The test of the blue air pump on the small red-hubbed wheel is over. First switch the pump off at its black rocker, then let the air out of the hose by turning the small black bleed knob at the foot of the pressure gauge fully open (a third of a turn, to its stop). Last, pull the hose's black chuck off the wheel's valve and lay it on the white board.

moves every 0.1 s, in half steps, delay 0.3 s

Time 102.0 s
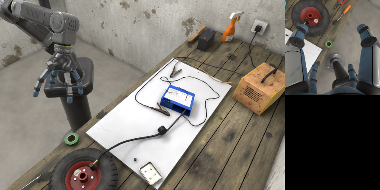C547 R426648388486585449434530569150t500414647i586500647m500586647r414500647e360607470

hold
Rt500508503i496500502m500496502r504500502
Rt500537510i481501507m500481507r519501507
Rt500569507i458503510m499458510r542502510
Rt500592490i446504508m499446508r554503508
Rt500581476i449503502m499449502r551502502
Rt500549478i468502499m500468499r532501499
Ri490501499m500491499r509500499
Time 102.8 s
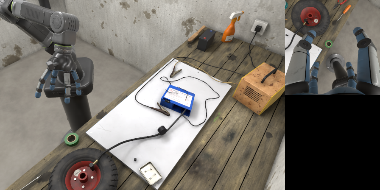C547 R426648388486585449434530569085t500461657i562502655m500562655r438501655e360607470

Rt500505496i497500499m500496499r503500499
Rt500499500i494499492m500491491r506499492
Rt500490505i493497474m501489474r507498474
Rt500482509i497496459m501495457r503498459
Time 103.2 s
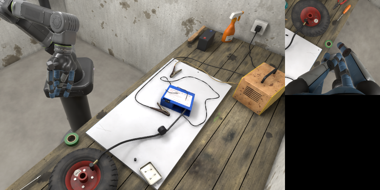C547 R426648388486585449434530569000t500522637i525504656m499529657r475503656e360607470

Rt500480510i505497461m501498459r495498463
Rt500481509i509498476m501493470r491499476
Rt500492503i504500489m500502487
Rt500496501i504500497m500502495r496500496
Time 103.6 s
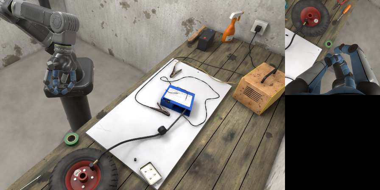C547 R426648388486585449434530569000t500514640i515501625m500526633r485501625e360607470

Rt500499501
R517506509500498497500
R544514521499492490500
R579524537497486483500
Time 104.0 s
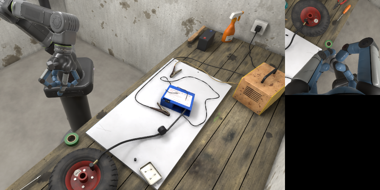C547 R426648388486585449434530569007t500500646i521500608m500523609r477500609e360607470

R607532548497482477500
R626538556496480476500
R633542560496478473500e517496480
R636542563496478473500e523496480
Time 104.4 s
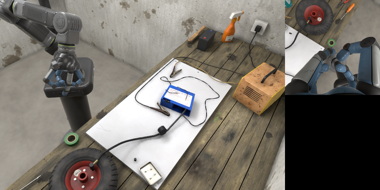C547 R434650391493585448433534566007t500500647i523500608m500523608r477500608e360607469

R636542563496478470500
R636542563496478470500
R634544561496478470500
R634544561494476472500
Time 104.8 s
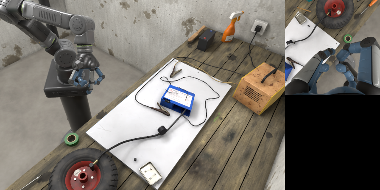C547 R456657401511584446431545557007t500500646i523500608m500523608r477500608e364606466

R634544561494476472500
R636542563494476472500
R634542561494478472500
R636542563494478472500
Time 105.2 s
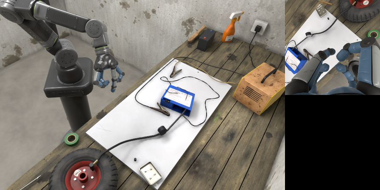C547 R479664411530579447433558547007t500500646i523500608m500523608r477500608e373602467

R636544560493478470500
R631542558493478470500
R626540553493478473500
R610538546494482477500
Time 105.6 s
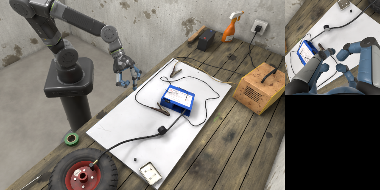C547 R501671421548571449437569537007t500500646i523500608m500523608r477500608e388597474

R585536531497486483500
R558534516497492489500
R541532504499494493500
R534532500
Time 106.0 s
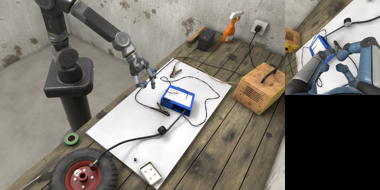C547 R521677429563561453444579527007t500500646i523500608m500523608r477500608e407595487

R533532502499496496500
R533532502
R533538496
R533546493
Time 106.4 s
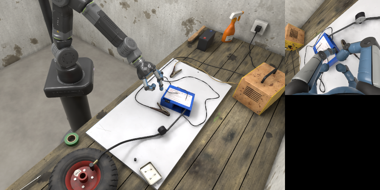C547 R529682431567559454447581525007t500500646i523500608m500523608r477500608e418597493

R525542492
R516526496
R507510499
hold
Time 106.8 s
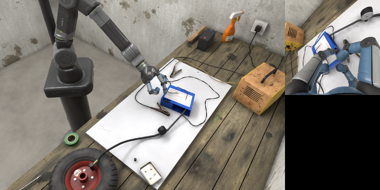C547 R534689430568558454447581524007t500500646i523500608m500523608r477500608e425599490

hold
hold
R499516501
R499532501
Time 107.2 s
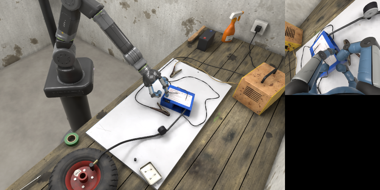C547 R535691430568557454447582524007t500500646i523500608m500523608r477500608e427600490

R499542501
R500538500
R500530500
R500522500
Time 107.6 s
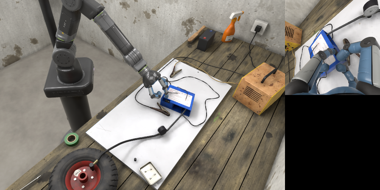C547 R535695430568557454447582524007t500500646i523500608m500523608r477500608e428601488

R500516500
R500512500
R500510500
R500504500
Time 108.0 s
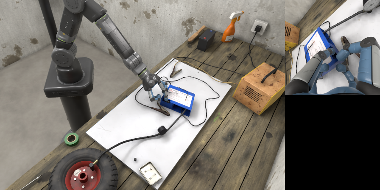C547 R535699430568557454448582524008t500500647i523500608m500523608r477500608e431602487

R500490500
R500470500
R501442499
R499424493500498503500
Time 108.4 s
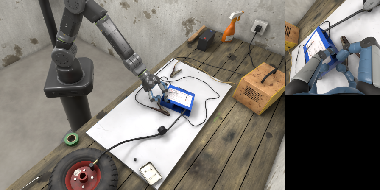C547 R535700430568557454448582524008t500500647i523500608m500523608r477500608e431602486

R499426484499492507500
R497438475499484516500
R499448467496478521500e506504542
R497454463494476525500e515508535
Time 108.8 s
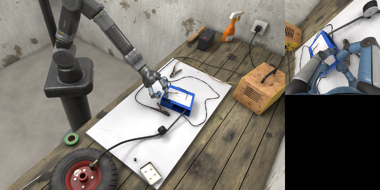C547 R535689429568558455446581523007t500500647i523500608m500523608r477500608e426599490

R494456458493474527500
R492462455491476528500
R493472462494480523500
hold
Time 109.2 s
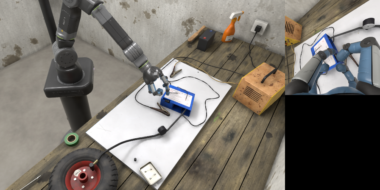C547 R535682424565566462434574514007t500500647i523500608m500523608r477500608e427600495

hold
hold
hold
Rt500498501i500500502m500500502r500500502
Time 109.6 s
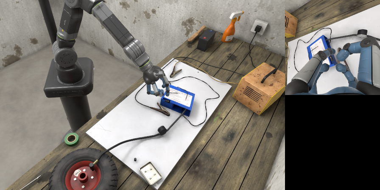C547 R534678419562571466426567506007t500500647i523500608m500523608r477500608e429601495

Rt500483506i506500515m500505515r495500515
Rt500453509i525500534m500525534r475500534
Rt500433504i551500536m500550536r450500536
Rt500432495i553500524m500553524r447500524
Rm500538508
Rt500477493i521500499m500521499r479500499
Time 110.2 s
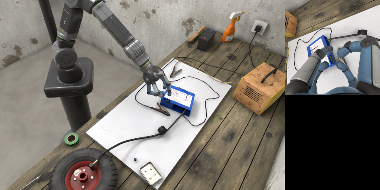C547 R534678419562571466426567506046t500472655i535500632m500535632r465500632e429601495

hold
hold
R499504484499494507500t500504500i496500500m500496500r504500500
R496508467494488514500t500510500i489500500m500490500r510500500
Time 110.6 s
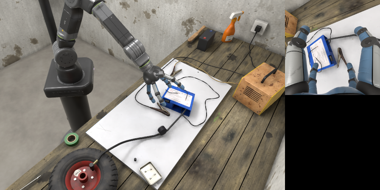C547 R534678419562571466426567506150t500416648i583500647m500583647r417500647e429601495

R493514448491480523500t500512500i489500500m500488500r511500500
R492518438490474527500t500510499i490500499m500489499r510500499
R492520432490472530500t500507499i490500499m500489499r510500499
R492522432490470530500t500505500i489500500m500489500r511500500
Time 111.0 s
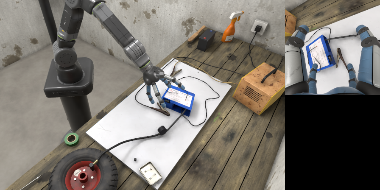C547 R533679416560573467423564502141t500421648i578500647m500578647r422500647e432602493

R492522432490472530500t500505500i488500500m500488500r512500500
R492522435490470530500t500506500i488500500m500487500r512500500
R493522436490472530500t500507500i488500500m500488500r512500500
R493522436489470531500t500508500i488500500m500488500r512500500
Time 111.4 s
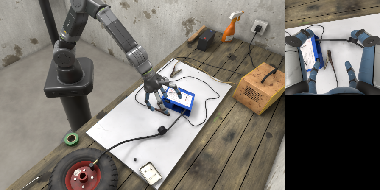C547 R532683406552581472415550486118t500431647i566500647m500565646r434500647e440606487

R492522438489470531500t500509500i488500500m500488500r512500500
R492522441490472530500t500509500i488500500m500488500r512500500
R492520452491476525500t500509500i495500500m500495500r506500500e527532456
R496514465493482518500t500509500i495500500m500495500r505500500e516522462
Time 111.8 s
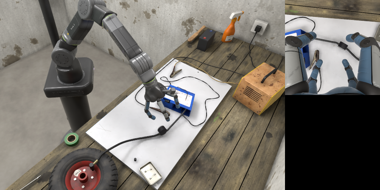C547 R530686396542587474411534469096t500439647i552500647m500551647r448500647e449613480

R497508477t500512500i496500500r504500500
Rt500502499i495500499m500496499r504500499
Rt500510498i482500496m500482496r518500496
Rt500504500i499500500m500499500r501500500
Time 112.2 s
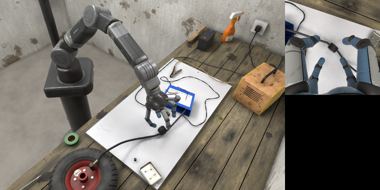C547 R529689388533591475412519456076t500450647i544500647m500543647r456500647e452617474

Rt500507499i493500499m500493499r507500499
Rt500501501i508500502m500509502r492500502
R500510500499498501500m500506501
R500528500497494503500
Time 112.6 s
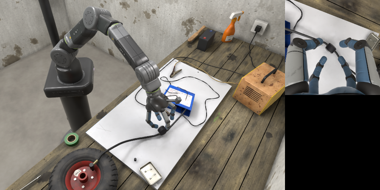C547 R529690387532591475413518455058t500459646i534500645m500534645r466500645e452617473

R500546500
R499556499
R501554499500498500500t500502500i497500500m500498500r503500500
R500548500t500507498i489500497m500490498r511500497
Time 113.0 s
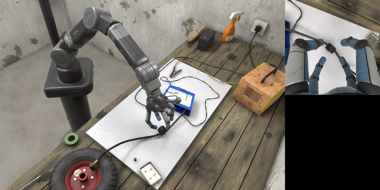C547 R529692387532591475413517453064t500460647i540500647m500540646r460500647e453618473

R500536500t500505500i495500500m500496500r505500500
R500526500t500505500i496500500m500496500r505500500
R500518500t500503501i498500501m500497501r502500501
Rt500501500i499500500m500499500r501500500
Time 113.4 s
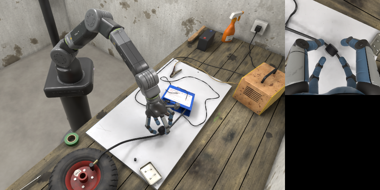C547 R529701387532591475414517452056t500463646i535500646m500536646r465500646e454620472

Rt500509497i487500496m500487496r513500496
Rt500502500i499500500m500499500r501500500
Rt500503501i497500501m500497501r503500501
Rt500501502i500500502m500500502r500500502
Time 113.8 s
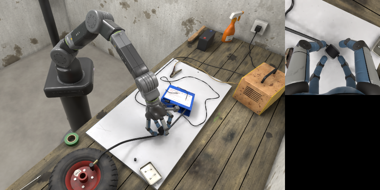C547 R529704387532591475414517452050t500467646i533500646m500533646r467500646e455620472

Rt500503501i497500501m500498501r503500501
Rt500505500i496500500m500496500r505500500
Rt500506500i495500500m500495500r505500500
Rt500506500i495500500r505500500
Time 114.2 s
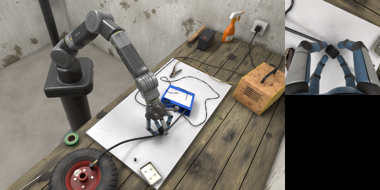C547 R529704387532591475414517452042t500471647i529500646m500529646r472500647e455620472

Rt500501500i495500500m500495500r505500500
Ri495500500m499500500r505500500
Ri495500500r505500500
Ri495500500m500501499r505500500
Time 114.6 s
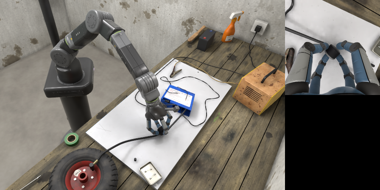C547 R529703387532591475414517452034t500476648i523500647m500526647r477500647e455620472

Rt500506497i494500497m500492497r506500497
Rt500517493i480500489m500478490r520500489
Rt500525487i468500479m500466481r532500479
Rt500527485i465500476m500464477r535500475
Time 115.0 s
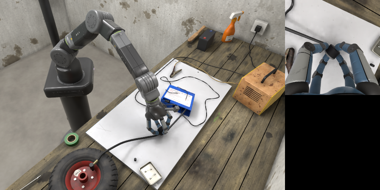C547 R529703387532591475414517452035t500475647i520500647m500526647r481500647e455620472

Ri466499477
Ri467499477
hold
hold
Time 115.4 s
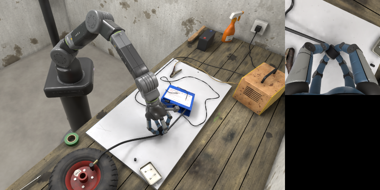C547 R529704387532591475414517452030t500477646i518500646m499523646r482500646e455620472

R507496507500534500500
R513494513500568500500
R516494516500596500500
R514498511500600500500
R510508507499576501500
R506520503499538501500r533498477
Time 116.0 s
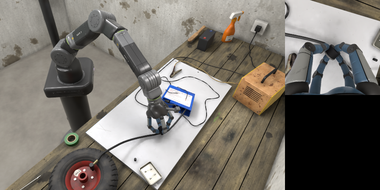C547 R530703388524592468404517477030t500477646i518500646m500523646r483501646e459624478

R500520500500482500500i466502477m495464478r532496478
R496514499499434499500
R494512497500402500500t500525486i464503476m492464478r530495479
R494512497500388500500
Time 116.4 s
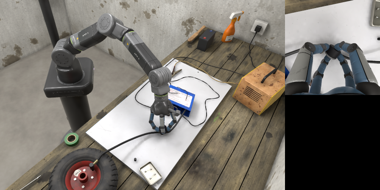C547 R530704388513591462402517505030t500478646i520498646m505523645r485503645e465630482

R497512497500382500500
R497512497500378500500
R500512497500382500500
R501512499501396499500e469514409
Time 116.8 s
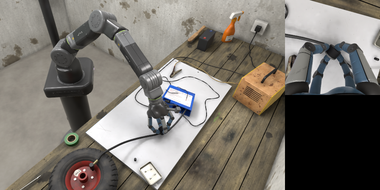C547 R530704388532591474414516452030t500478646i519500646m502523645r484501645e455621472

R503512500501416499500e468518411
R501504501503446500500i467500477m500465478r533498477e465512428
R501496504503476500500e468500453
R501494507503526500500i469498479m503466480r535500477e480482503
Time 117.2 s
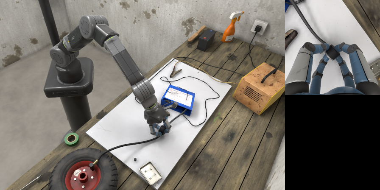C547 R530704387540591496455516412030t500477646i517502645m497523645r482499645e449621458

R503492508501572499500
R506494511500604497500t500526485i470497480m505466480r536502476
R506494511500616497500
R507496510499618499500
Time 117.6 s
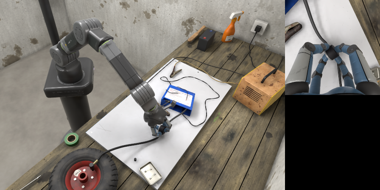C547 R530704387540592495451516414030t500477646i516502645m495523645r481498646e445619455

R508496509499618499500
R510498507500618500500i469497479m504465479r536501475
R507500504499610499500
R507508501499578499500i467499477m499465478r534499476
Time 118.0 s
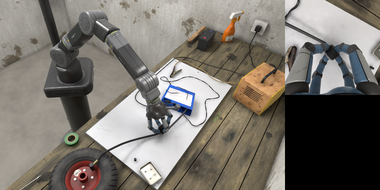C547 R530703388529592472409517461030t500477646i517501645m498523645r482500646e452618469

R504518501497534500500m496465478r532497477
R499518499500476500500i465502476m493465478r530495479
R496512499500430500500
R494512497500400500500i464503475m491465478
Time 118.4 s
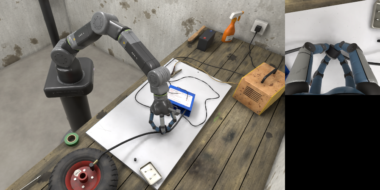C547 R530704388513591461402517508030t500478646i520498646m505523645r485503645e461625477

R494512497500388500500
R497510497500382500500
R497510497500380500500
R500510497500384500500
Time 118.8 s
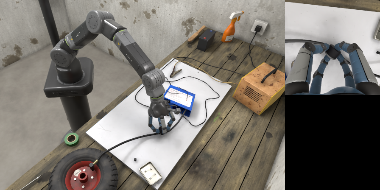C547 R530704388528591470408517465030t500477646i519499646m502523645r484501645e453619470

R501510499501396499500
R501512499501418499500i467500477m498465479r533497477
R501512501501446499500
Ri469498479m503466480r534500477
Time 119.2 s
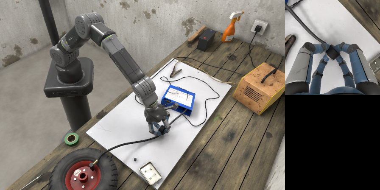C547 R530704387539592492446516417030t500477646i517501645m498523645r482499645e445619456

hold
Ri470497480m505466480
hold
R501512504m505466480r535502476
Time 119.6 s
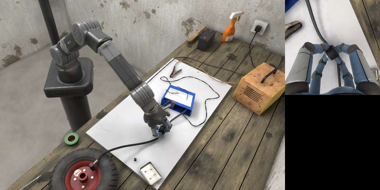C547 R530704387541591501466516407029t500477646i516502644m495523645r481498646e444621451

R501506504
R501496504i470496480m505466480
R503494506503526500500
R503492508501564499500
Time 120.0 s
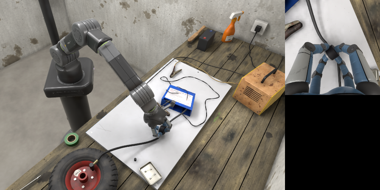C547 R530704387541591501466516407030t500477646i516502644m496523645r481498646e444621451

R504492510500598500500
R506494511500614500500i470496480m506466480r536502475
R507496510500618500500
R508496509499618499500
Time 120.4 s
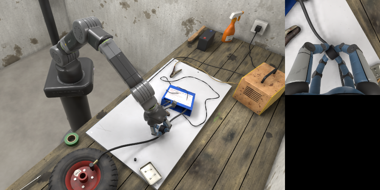C547 R530703388539592491442517420030t500477646i517501645m497523645r481499646e445618457

R510498507499616499500
R508498506499614499500i467498478m500465479r533499477
R506506503499588499500i466499477m497465479
R504518501i465501476m494465479r530497479
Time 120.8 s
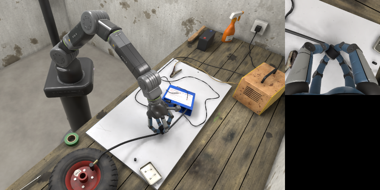C547 R530703388525592469405517472030t500477646i519498646m503523645r484501645e454619471

R500520500497494500500
R497516497499444501500m492465478r530495479
R494512497500406500500
R493512496500390500500i464502476m491465478
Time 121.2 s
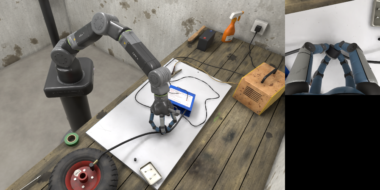C547 R531704388513591461402517507030t500478646i520497646m506523645r485503644e460625476

R494512497500382500500
R497512497500380500500i464502475m492465479r530495479
R497512497500380500500
R499512499500392500500i466501477m496466479
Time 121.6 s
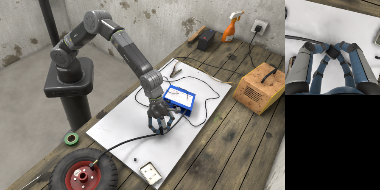C547 R530704388531591473412517455030t500477646i519499646m502523645r484501645e451618467

R499512499501408499500i467499478m499466479
R500504500503438500500i469498480m502466480r534500477
R501496501503470500500
R507492510501518501500
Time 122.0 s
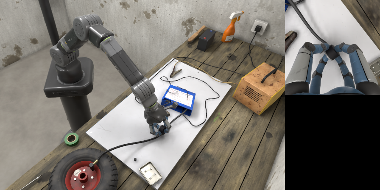C547 R530704387541591495453516413029t500477646i516501644m496522645r481498646e444619454

R513492518500560500500
R520492526500586500500i470497480m505466480r535501476
R524494530500590497500
R521498524500574497500
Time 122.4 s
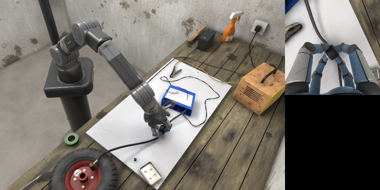C547 R530704388540592496453516413030t500477646i516501644m496523645r481498646e445620454

R515502518500552497500
R511504511500528497500
hold
hold
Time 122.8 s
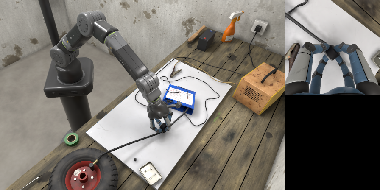C547 R532703390534592479420516442030t500477646i517500645m499523645r482500645e449617465

Ri467499478m498466480r533498477
R508500509
hold
R500500500500500500500
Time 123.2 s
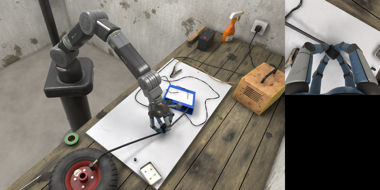C547 R532703390533591476417516446030t500477646i518499645m501523645r483501645e450617466

hold
hold
hold
hold
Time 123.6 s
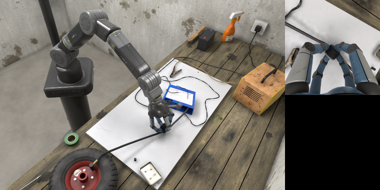C547 R531703390532592476417515447030t500477646i518499645m501523645r483500645e450617467

R500500500500500500500
hold
hold
hold
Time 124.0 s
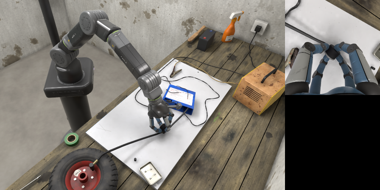C547 R531704390532592476417515447030t500477646i518499645m501523645r483500645e450618466

Ri467500478m497466480
R500500500500500500500
hold
hold
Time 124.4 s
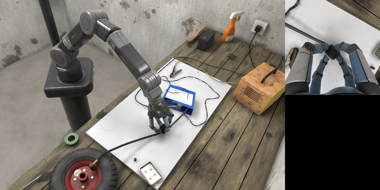C547 R531704389532592475416515447030t500477646i518499645m501523645r483500645e450618467

hold
Rt500521489i474500484m498473486r526498484
Rt500507497i490500496m499490497r510499496
Rt500499500i501500500m500500501r499500500
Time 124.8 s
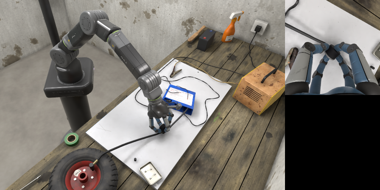C547 R531704389531592475416514447030t500477646i518500645m500523645r483500645e450618467

Rt500499500m500501500
Rt500498499i501500499m500501499r499500499
Rt500498500i501500500m500501499r498500500
Rt500494500i507500500m500505500r493499500
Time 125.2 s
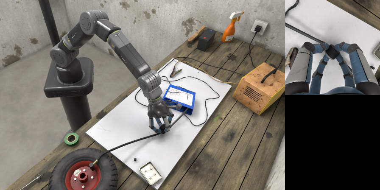C547 R531704389531592475416514447034t500475647i520500646m500525647r481500646e450618467

Rt500489500i516500500m500513500r483499500
Rt500490500i517500500m499517500r482500500
Ri512500501m500512500r487500501
Rm500503500
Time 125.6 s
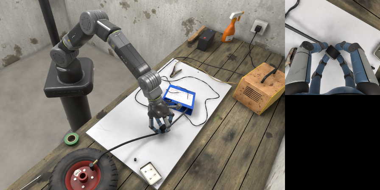C547 R531704389532592475416515447045t500469646i526500646m500530646r475500646e450618467

Rm500497500
R501496501
R507470507503496497500
R510440510503496494500t500502500i496500500r503500500
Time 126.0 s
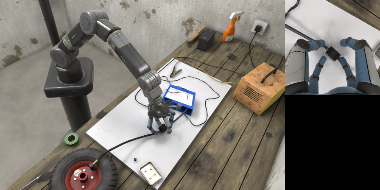C547 R531704389532592475416515447061t500463646i538500647m500540646r462500647e450618467

R492414497503500494500t500505500i494500500m500496501r505500500
R463408477501508496500r505500500
R428426450500514497500t500504500m500496500r505500500
R403452433501518496500i496500499m500497499r503500499
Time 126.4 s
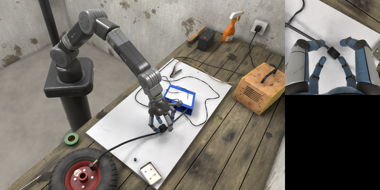C547 R532696391534591477418517446056t500465646i535500647m500537646r464500647e448616467

R387474420501520496500t500506498i489500497m500490497r510500497
R383480419501520496500t500501500i497500499m500497499r502500499
R381482418501522496500i502500501m500499501r499500501
R383482419501522496500t500497501
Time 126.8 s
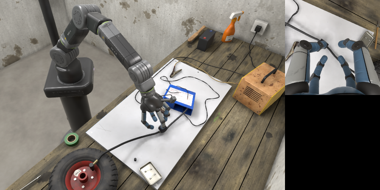C547 R519686381534591474414519454047t500469646i529500646m500532646r469500646e440610466

R384482418501522496500m500502501
R384484418501520496500
R383482419501520496500
R383482419501520496500
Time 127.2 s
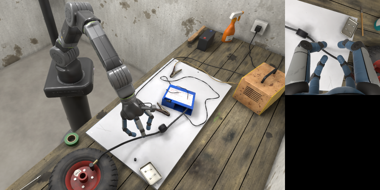C547 R500683368533590471409522465046t500469646i531500647m500531647r469500647e434608463

R383484419501522496500
R384490418500522497500
R384506420500516497500
R390520423
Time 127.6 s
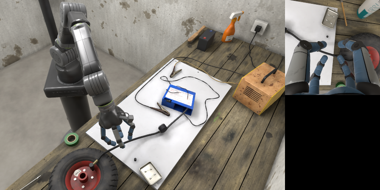C547 R481680354532589468406524475047t500468646i531500647m500531647r469500647e429607459

R407530435500504500500
R431530450500502500500
R460520472
R480510486
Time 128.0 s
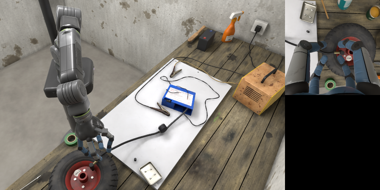C547 R463682342530589466405526482047t500468646i531500647m500531647r469500647e426610451

hold
hold
hold
R500508500504500504500t500502500i496500500m500497500r503500500
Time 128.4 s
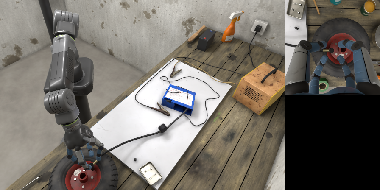C547 R457685338530589466405526483047t500468646i531500647m500531647r469500647e425611448

R500514500507500507500t500504500m500496500r505500500
R501526501513500510500t500504500m500496500e493514473
R501526501513500510500t500503499i494500498m500495498r505500498e465510465
R500524497511500509500t500501500i498500499m500499500r501500500e448506462
R500526497t500502500i496500499m500497499r504500499e458506472
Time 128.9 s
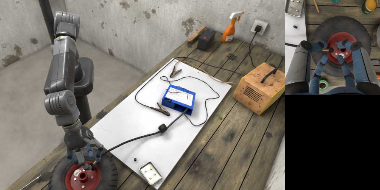C547 R457687338527591469404523483041t500472646i528500647m500528647r472500647e426613447

R500530497t500508497i488500495m500489496r512500496
R500534500t500502501i499500501m500498501r502500501
R500530500t500503501i498500501m500498501r502500501
R500522500t500501502m500501503
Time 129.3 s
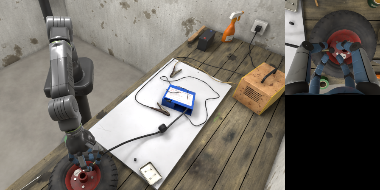C547 R457692338524593473403520484033t500475646i523500645m500524645r477500645e419614442

R500514500t500501500i499500500m500499500r501500500
Rt500507497i489500496m500489496r511500496
Rt500513494i481500491m500481491r519500491
hold
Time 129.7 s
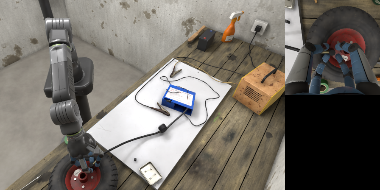C547 R457696338524593473403520484028t500478647i521500646m500522647r480500646e419615441

R500500500t500512494i482500489m500484491r519500489
Rt500512493i480500488m500484491r521500487
hold
Rt500512493i479500488r521500487
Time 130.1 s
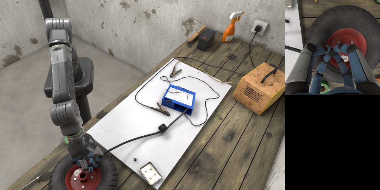C547 R457696338524593474403520484013t500484644i515500644m500512643r485500644e419615441

Rt500513493i479500487m500484490r522500487
Ri478500487m500483490r523500486
Rt500513492i478500486m500482489
Rt500514492i477500485r524499485
Ri476500485m500481488r525499484
R500494500500506500500t500515491i476500484
R500490500500516500500
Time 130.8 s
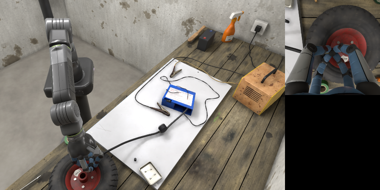C547 R457696338524593474403520485012t500484644i514500644m500512642r486500644e419615441

R503486500500544500500
R504484501499572501500t500517490i473500482m500478485r528499481
R507484501497600500500t500518489i471500480m500476483r530499479
R506484503497612500500i471500479m499475482r529497479
R503488503497592500500i470501478m498475482
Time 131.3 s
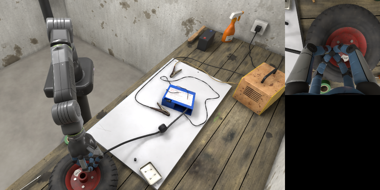C547 R457696338520594471402520497011t500485643i514499644m501512643r486501644e422614443

R500488500497554500500
R496492499499492501500
R493498499500438500500
R493504499501398501500
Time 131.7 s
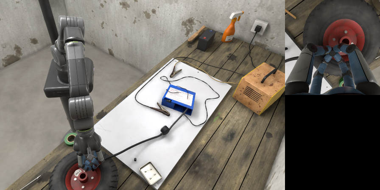C547 R458695339502593465415520549011t500485644i514499644m501512643r487502644e432616447

R493500499500382500500
R496500499500394500500i471502479m498476483r528496479
R497498500499428499500
R500500500
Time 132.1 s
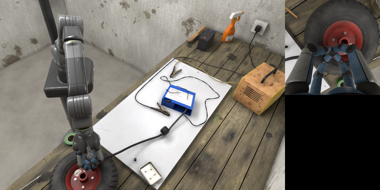C547 R457694338512593466404520520011t500485644i514499643m501512642r487501644e424614444

hold
Ri472500481r529497479
hold
R500498503
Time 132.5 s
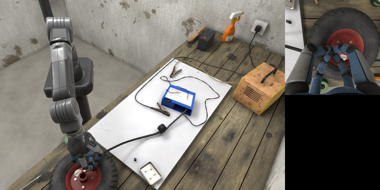C547 R457693338524593473404520481011t500485644i513500643m499512642r486500644e419614441

R499482518501506499500
R498462538500514497500
R500462554500526494500
R501474561499536493500i473500481m501476483r530498478
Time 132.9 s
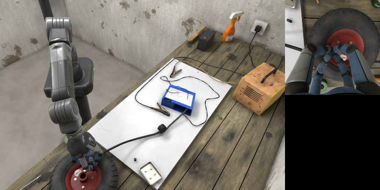C547 R457693339525593473404520482011t500485644i513500643m499512642r486500644e419614442

R500494562499542493500
R500502562499544493500
R501506561499546490500
R500506559499546490500
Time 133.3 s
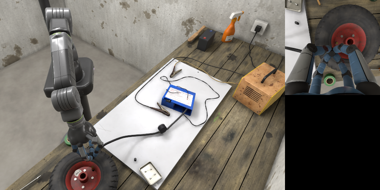C547 R457688348523592469403524498011t500485644i513500643m500512642r486500644e418607452

R501506561499546490500
R501504561499544493500
R503504559499544493500
R503506559497546492500
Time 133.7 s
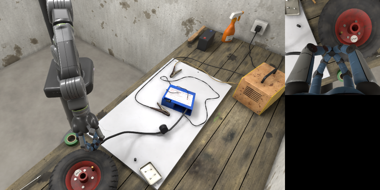C547 R457689357519591462407529523011t500485644i513500643m500512642r486500644e417602463

R501508564497546492500
R500512568497546492500
R498512558499536493500
R497512542500526494500
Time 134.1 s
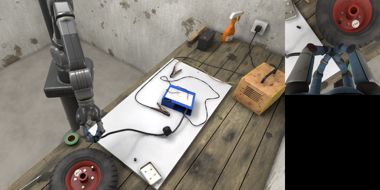C547 R457690367513589457417533545011t500485644i513500643m500512642r486500644e415599471

R497510528500518497500e500496520
R497512523501514499500e513500518
R499516521503514500500i473499481e528502523
R497516520501514499500e538504527
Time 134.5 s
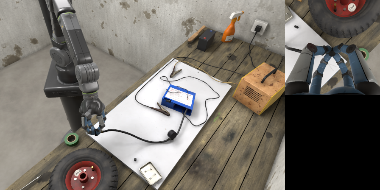C547 R456692375508589454427537558011t500485644i513500643m500512642r486500644e412597477

R499508518500514497500e542506537
R497510531497510497500e530502544
R491524548e517500548
R484546566499504499500e510500552
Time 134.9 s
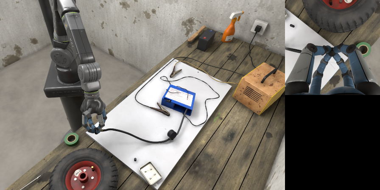C547 R456694378505589454432537564011t500485644i513500643m500512642r486500644e417598481

R479564581e517504559
R477568582e525508559
R480554554e525508540
R486534517e523508511
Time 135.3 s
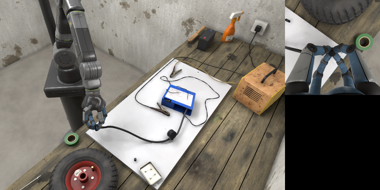C547 R454700387505588453435538566011t500485644i513500643m500512642r486500644e420598489

R487518484e521506487
R487510470i473499482m501477484r530497477e521506476
R489508466e521506476
R492508472e517506477
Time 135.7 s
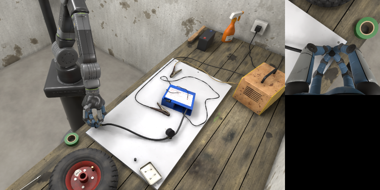C547 R451707393505588453435538566011t500485644i513500643m500512642r486500644e424599493

R496506482e514506486
R496504490e511504494
Re508504500
R499502499
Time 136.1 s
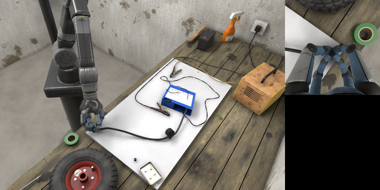C547 R450708388505588453435538566011t500485644i513500643m500512642r486500644e427600490

hold
hold
Rt500517490i474498483m501478486r529498479
Rt500508496i487499493m500489494r515499491
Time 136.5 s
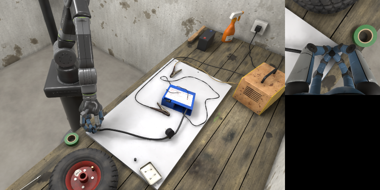C547 R449708388505588453435538566011t500485644i513500643m500512642r486500644e428600490

Rt500499500i499500500m500499500r501500500
Ri501500500m500501500r499500500
Rt500499500i501500500m500502500r499500500
Ri501501499r499500499
Rm500501500
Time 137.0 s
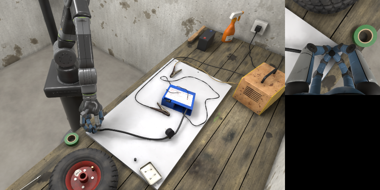C547 R449708388505588453435538566013t500483644i515499644m500512643r485500644e428600490

R500502500t500500499m500501500
Rt500501499i499500500m500500499r501500500
R500500500t500498499i501500500m500502500r499500500
R500496500t500500499i499500500m500501500
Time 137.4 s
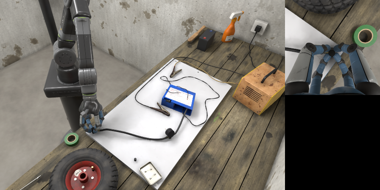C547 R449709388505588453435538566016t500482645i516500643m500514643r483500644e428600490

Rt500492500i508500501m500508502r491500501
R500496500t500490502i510500502m500511503r489500502
Rt500492502i511500502m500511503
Rt500496502i507500502m500508503r494500502
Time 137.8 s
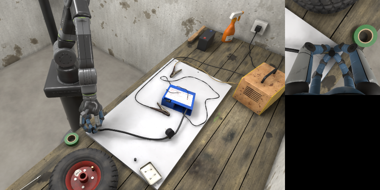C547 R449708388505588453435538566018t500481643i516500643m500515642r483500644e428600490

Ri504500502m500505502
Rt500499501m500505502
Ri502500501m500506502
hold
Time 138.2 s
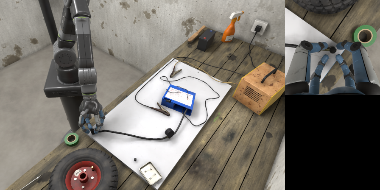C547 R449708388505588453435538566037t500472646i527500646m500525645r472500646e428600490

Rm500507502
Rm500508502
R500498500t500499500i501500500m500509502r499500500
R499486501496500499500m500510503e504502518
R499470501492500497500t500497500i504500499m500513502r496500500e500502534
R499454501484500493500t500491500i509500499m500517501r491500500e489498548
R500442503479500490500t500497500i504500500m500504500r496500500e474496556
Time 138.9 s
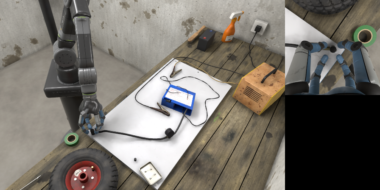C547 R449708388505588453435538566041t500471646i529500647m500528646r471500646e428600491

R497434506475500486500t500493500i507500500m500502499r493500500e471498571
R494430511470500484500t500493500i508500500m500502499r491500500e473504583
R489422520468500484500t500492500i508500500r492500500e474512599
R484414530465500481500e469522616
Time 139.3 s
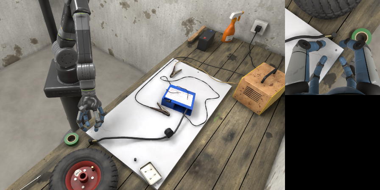C547 R449700388508584446437546562060t500465646i535500646m500541647r465500647e425600499

R483414534466500483500e461526614
R484426532470500484500e459524597
R489446523479502490500e464518566
R493470513e477510537
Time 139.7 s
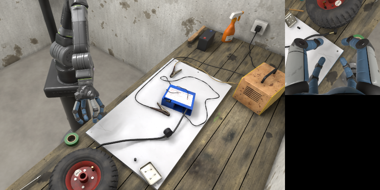C547 R448687391516572432442562552070t500457646i543500646m500543647r458500647e421603517

R497488506494500497500e490504516
Re499502504
hold
hold
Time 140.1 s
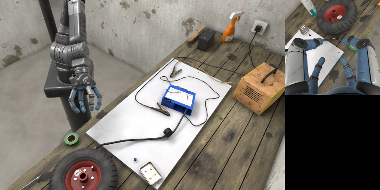C547 R446678394519562424446571544071t500457646i543500646m500543647r457500647e416605525

hold
R541504502497486503500t500502500i498500500m500498500r502500500
R583510505494472506500t500507500i493500500m500492500r508500500
R619516509491460508500t500512500i489500500m500488500r512500500
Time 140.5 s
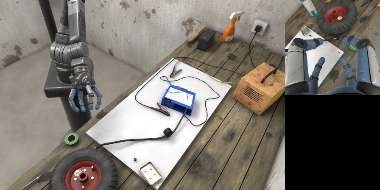C547 R446678395520561424446572544071t500457646i543500646m500543647r457500647e416605525

R627518515491456508500t500512500i489500500m500488500r512500500
R627520523490456507500t500512500i489500500m500488500r512500500
R629522530490456507500t500512500i489500500m500488500r512500500
R626526539490456507500t500512500i489500500m500488500r512500500
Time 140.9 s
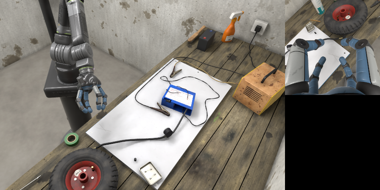C547 R459680395529560425438571533054t500465646i536500646m500536647r465500647e411600517

R624528546490456507500t500510500i488500500m500488500r511500500e490484414
R617530553490458507500t500505500i493500500m500494500r506500500e499488417
R616532560490458507500t500503500i495500500m500495500r505500500
R609534570491458506500i498500499m500497499r504500499
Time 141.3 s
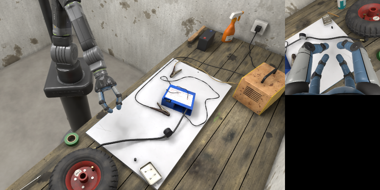C547 R480683400544558431429569513027t500480647i524500647m500522647r478500647e406596502

R604534577493458507500t500506498i493500497m500491496r509500496
R597536584493458507500t500501499i498500499m500498499r502500499
R593538588491458508500t500500501i499500501m500501501r499500501
R586540595490458507500t500498501r496500502
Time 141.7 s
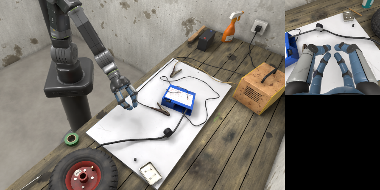C547 R498689410557556440426566492016t500484647i518500646m500516647r484500647e406595489

R577540601490458507500e522520411
R569540606491460506500m500501500e531522427
R563540601493462507500e537524435
R556538568496472504500e540528435
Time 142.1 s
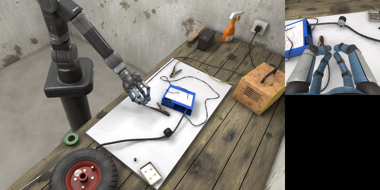C547 R514695425567557452427562472015t500485647i516500647m500515647r485500647e407597471

R548532528
R538524499
R531516489500498500500
R527508485500498500500
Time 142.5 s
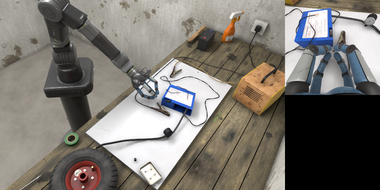C547 R524701440573557463432558455015t500485646i516500647m500516646r484500647e414601461

R523504483500496500500
R521502482500494500500
R524500482500492500500t500498501
R524500482500492500500
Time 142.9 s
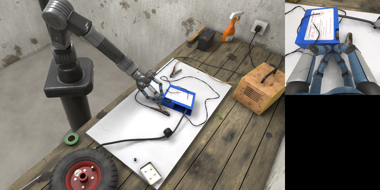C547 R529704438574557464433558454014t500485646i516500647m500516646r484500647e417605455

R526500480500492500500
R523500480500492500500
R521500482500492500500t500497501
R516500487
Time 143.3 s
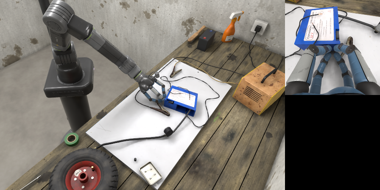C547 R533704436575558467435558451014t500486646i516500647m500516646r484500647e418607452

hold
hold
Rt500498501
hold
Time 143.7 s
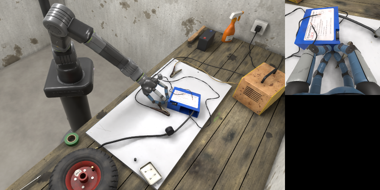C547 R536704433576558470436558449015t500484646i516500647m500516646r484500647e419608449

Rt500497502
hold
hold
hold
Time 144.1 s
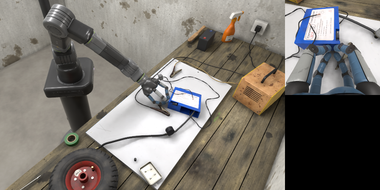C547 R536704433576558471437558449015t500485646i516500647m500516646r484500647e419609449

hold
hold
hold
hold
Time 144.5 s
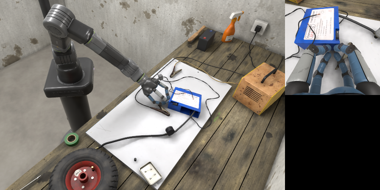C547 R536704433576557470437558449016t500484647i516500647m500516646r484500647e419609449

Rt500498500
hold
hold
hold
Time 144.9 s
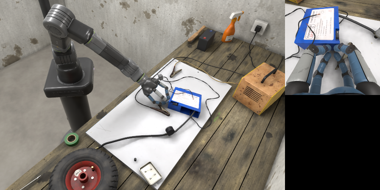C547 R536704433576557470437558449016t500484647i516500647m500516646r484500647e419609449

Rt500499501
R493492504
R476476513
R456458510500504500500t500494500i505500500m500505500r494500500
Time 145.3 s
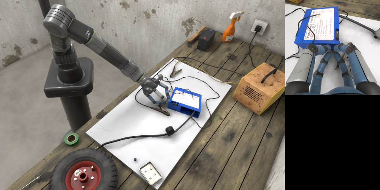C547 R536704433576557470437558449016t500483646i516500647m500516646r484500647e419609449

R442444493501510501500t500490499i511500500m500511500r489500500
R435442463503520503500t500488499i514500500m500513500r486500500
R434450433504530504500i511500500r490500500
R431462414506538506500t500496500
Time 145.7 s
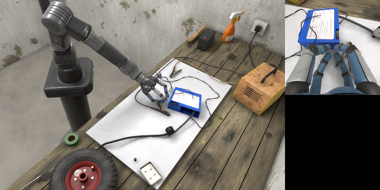C547 R532700434576557470436558449021t500480647i517500647m500518646r482500647e413603456

R428472402507542504500
R424476401507544504500e484488547
R421482401506544506500m500501500e483492528
R417486405506544506500e484496516
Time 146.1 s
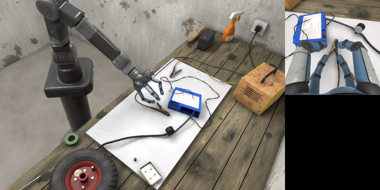C547 R521692424569560459428557462043t500470646i529500647m500529646r471500647e409598471

R414492408506544506500e486496508
R411496411506546506500
R408502411506546506500
R407508415506546506500
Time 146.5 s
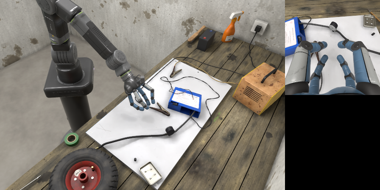C547 R508689407556563446419557483044t500470647i530500647m500530646r471500647e406596475

R404516418506544506500
R404524420507544507500
R403530425507544507500
R410530432506542506500
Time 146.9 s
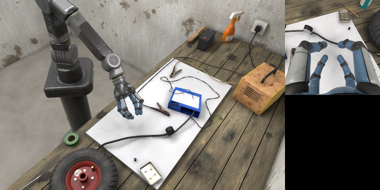C547 R493689393539566436416555506044t500470647i530500647m500530646r471500647e404597473

R425526445504534504500
R448520462503524503500
R473512479
R489504491
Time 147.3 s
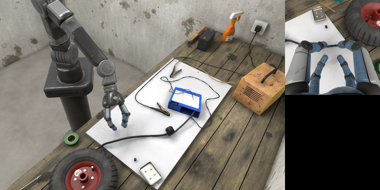C547 R477694380521570432419551528044t500470647i530500647m500530646r471500647e402598466

R497500497
hold
hold
R499520493501500487500t500502500i498500500m500498500r502500500e489506483
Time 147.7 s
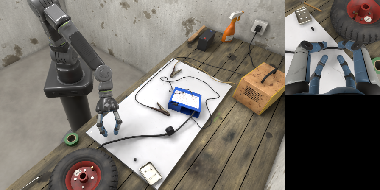C547 R472696377515571431421550534044t500470647i530500647m500530646r471500647e402599464

R497538486504500476500t500505500i495500500m500495500r505500500e477512466
R499552479506500475500
R506552477t500505500i495500500m500495500r505500500
R509540477t500502500i498500500m500498500r502500500
R507528482t500505498i493500497m500494497r507500497
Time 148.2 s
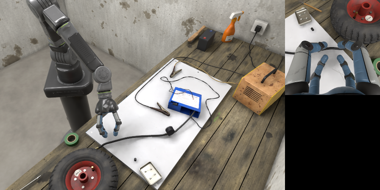C547 R471699375520570432424555535038t500473647i528500647m500527647r473500647e399600460

R504516487t500502500i498500500m500498500r502500500
Rt500504499i494500498m500494498r506500498
R500502497t500508497i489500495m500489496r512500495
Rt500500501i500500501m500500501r500500501
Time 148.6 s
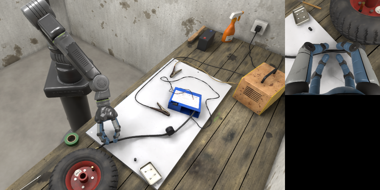C547 R473706372523570433427558536029t500478646i522500646m500523645r478500646e398604452

Rt500502501i500500502m500500502r501500502
Ri501500503m500500503
Rt500504500i498500501m500498501r503500501
Rt500504500i496500500m500495500r505500500
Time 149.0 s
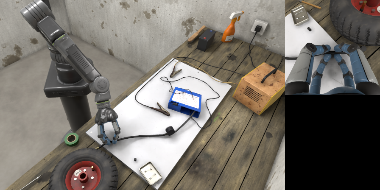C547 R473706371523570433427558536021t500481645i518500645m500518645r483500645e398604451

Rt500504500i495500500m500494500r505500500
Rt500505500i495500500r506500500
Rt500506499i494500499m500493499r507500499
Rt500505499i493500499m500492499r508500499
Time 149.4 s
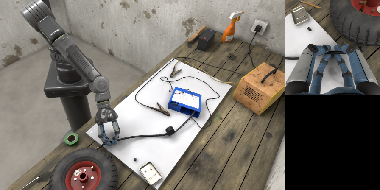C547 R473706371523570433427558536018t500483647i517500647m500517647r484500647e398604451

Rt500502499i492500499m500496498r504500498
Rt500508497i491500496m500490495r510500495
Rt500515493i482500490m500480489r520500489
Rt500521489i474499484m501472483r528500483
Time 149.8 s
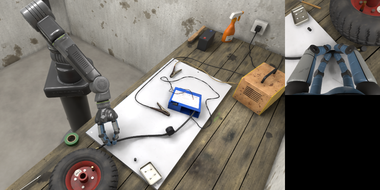C547 R473706371523570433427558536017t500483649i516500649m500517649r485500649e398604451

Rt500521488i473499483m500470482r529500482
Rm499471483r528500483
Rt500519489
hold
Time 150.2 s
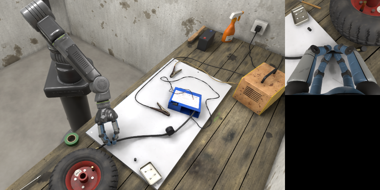C547 R473706371523570433427558536014t500486647i515502648m501516648r487500648e398604451

hold
R500492506499504501500
R501482513500506503500
R500470523500510506500
R501466530500514508500
R500470542497520511500
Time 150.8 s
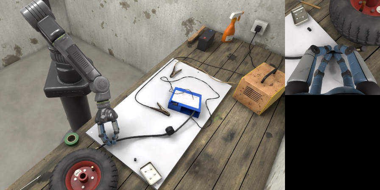C547 R473705372522570432427558536014t500486647i515502648m501516648r487500648e398604452

R500480554499524513500
R498490564500530511500
R500496565501532507500e527496513
R500506557500530503500
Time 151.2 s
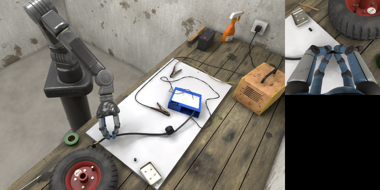C547 R472700378512570430428555543014t500486647i515502648m501516648r487500648e401601458

R500512545499524501500
R497520528499516501500
R494520514
R493518504501504501500
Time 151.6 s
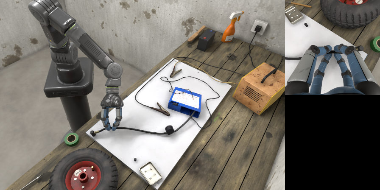C547 R472700387498571429435553554014t500486647i515502648m501516648r487500648e405601459

R494512500
R497506500
hold
hold
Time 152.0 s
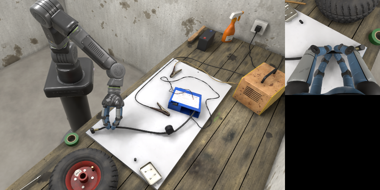C547 R471703389495571429437552557014t500486647i515502648m501516648r487500648e406602456

hold
hold
R501498504
R501494507
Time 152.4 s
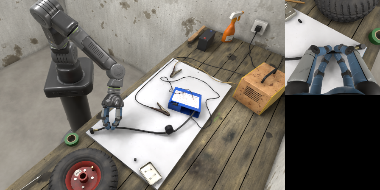C547 R471704389495571430437552557013t500486647i515502648m501516648r487500648e406602456

R501496510
R501500510
R501506507
R501508504t500518490i475498484m499472483r526500483
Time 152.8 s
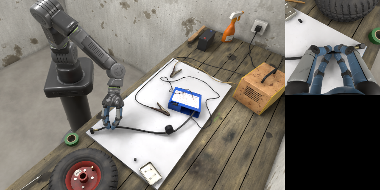C547 R471703390495571430437552557013t500487647i514502647m501516648r487500648e406602457

Rt500511493i482498489m499480488r518500489
Rt500499498i497498496m499495495r502500496
Rt500491500i508498499m499506498r491500499
Rt500490500i509499499m500508498r490500499
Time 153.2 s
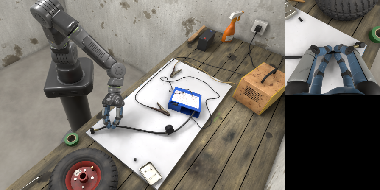C547 R471704391495571430437552557013t500487647i515502647m501516648r487500648e406602456

Rt500490501i510500501m501509500r490499500
Rt500496501i506501501m501506501r494500501
Rt500499500i502500500m500502500r498500500
Rt500501500
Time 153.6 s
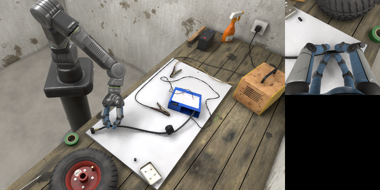C547 R471704391495571430437552557029t500477646i522500646m500522646r478500646e406602456

Ri499500500m500499500
hold
hold
hold
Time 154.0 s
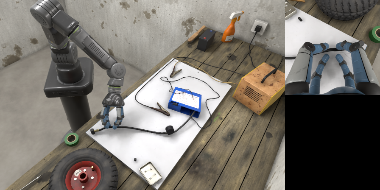C547 R471704391495571430437552557032t500476647i524500646m500524646r476500646e406602456

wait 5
R499500496
R499502493
hold
hold
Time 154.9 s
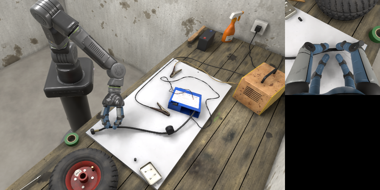C547 R471704391495571430437552557031t500476647i524500647m500523646r476500646e406602456

R501500499
hold
hold
R500500500
R500500497
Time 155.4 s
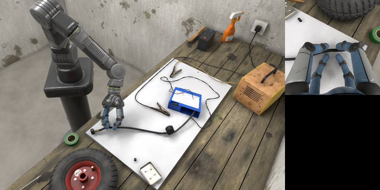C547 R471704390495571430437552557031t500476647i524500647m500523646r476500646e406603456

R500500494
R499500493
hold
hold
hold
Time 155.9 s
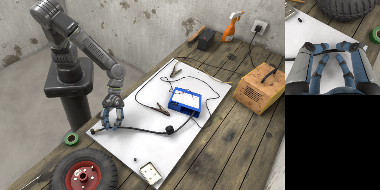C547 R471704389495571430437552557031t500476647i524500647m500523646r476500646e406603455

hold
R500496503t500494500i506500500m500506500r494500500
R501490507t500497500i503500500m500503500r497500500
R501480518t500492500i508500500m500508500r492500500
R501470527t500498500i502500500m500503500r498500500
R503454534t500493500i507500500m500507500r493500500
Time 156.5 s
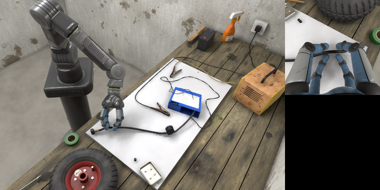C547 R471704389495571430437552557036t500474647i525500647m500525646r474500646e406603456

R503444534t500498500i503500500m500503500r498500500e497472582
R501434530497492500500t500493500i508500500m500507500r493500500e497470607
R501428524493484501500t500490500i511500500m500511500r489500500e501470634
R499426518490478501500t500487500i514500500m500514500r486500500e514478664
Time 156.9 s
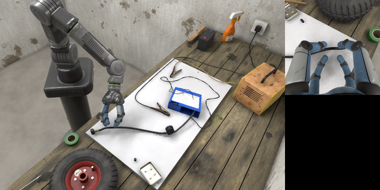C547 R471699393495571429437552557047t500468647i531500647m500531646r469500646e405599464

R499428513489474503500t500490500
R499430510487472504500
R499430507487472504500
R500434506487474501500
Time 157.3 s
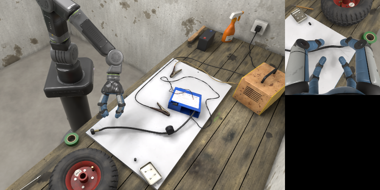C547 R471687397501568427432554550070t500457647i543500647m500543647r458500646e407595488

R499446504490480501500
R500468503
hold
hold
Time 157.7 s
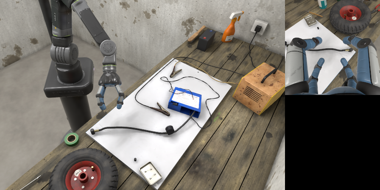C547 R471676398511563423424555535077t500453647i547500647m500547647r454500646e408597508

hold
R500500500
hold
hold
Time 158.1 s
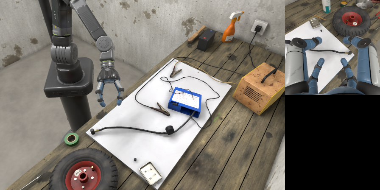C547 R472673399513562422423556531077t500453647i547500647m500547647r454500646e407598509

hold
hold
hold
hold
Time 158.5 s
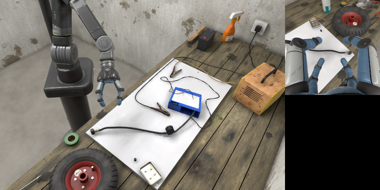C547 R472673399513562422423556531077t500453647i547500647m500547647r454500646e407598509

hold
hold
hold
hold
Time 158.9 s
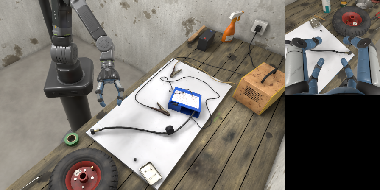C547 R472673399513562422423556531077t500453647i547500647m500547647r454500646e407598509

done
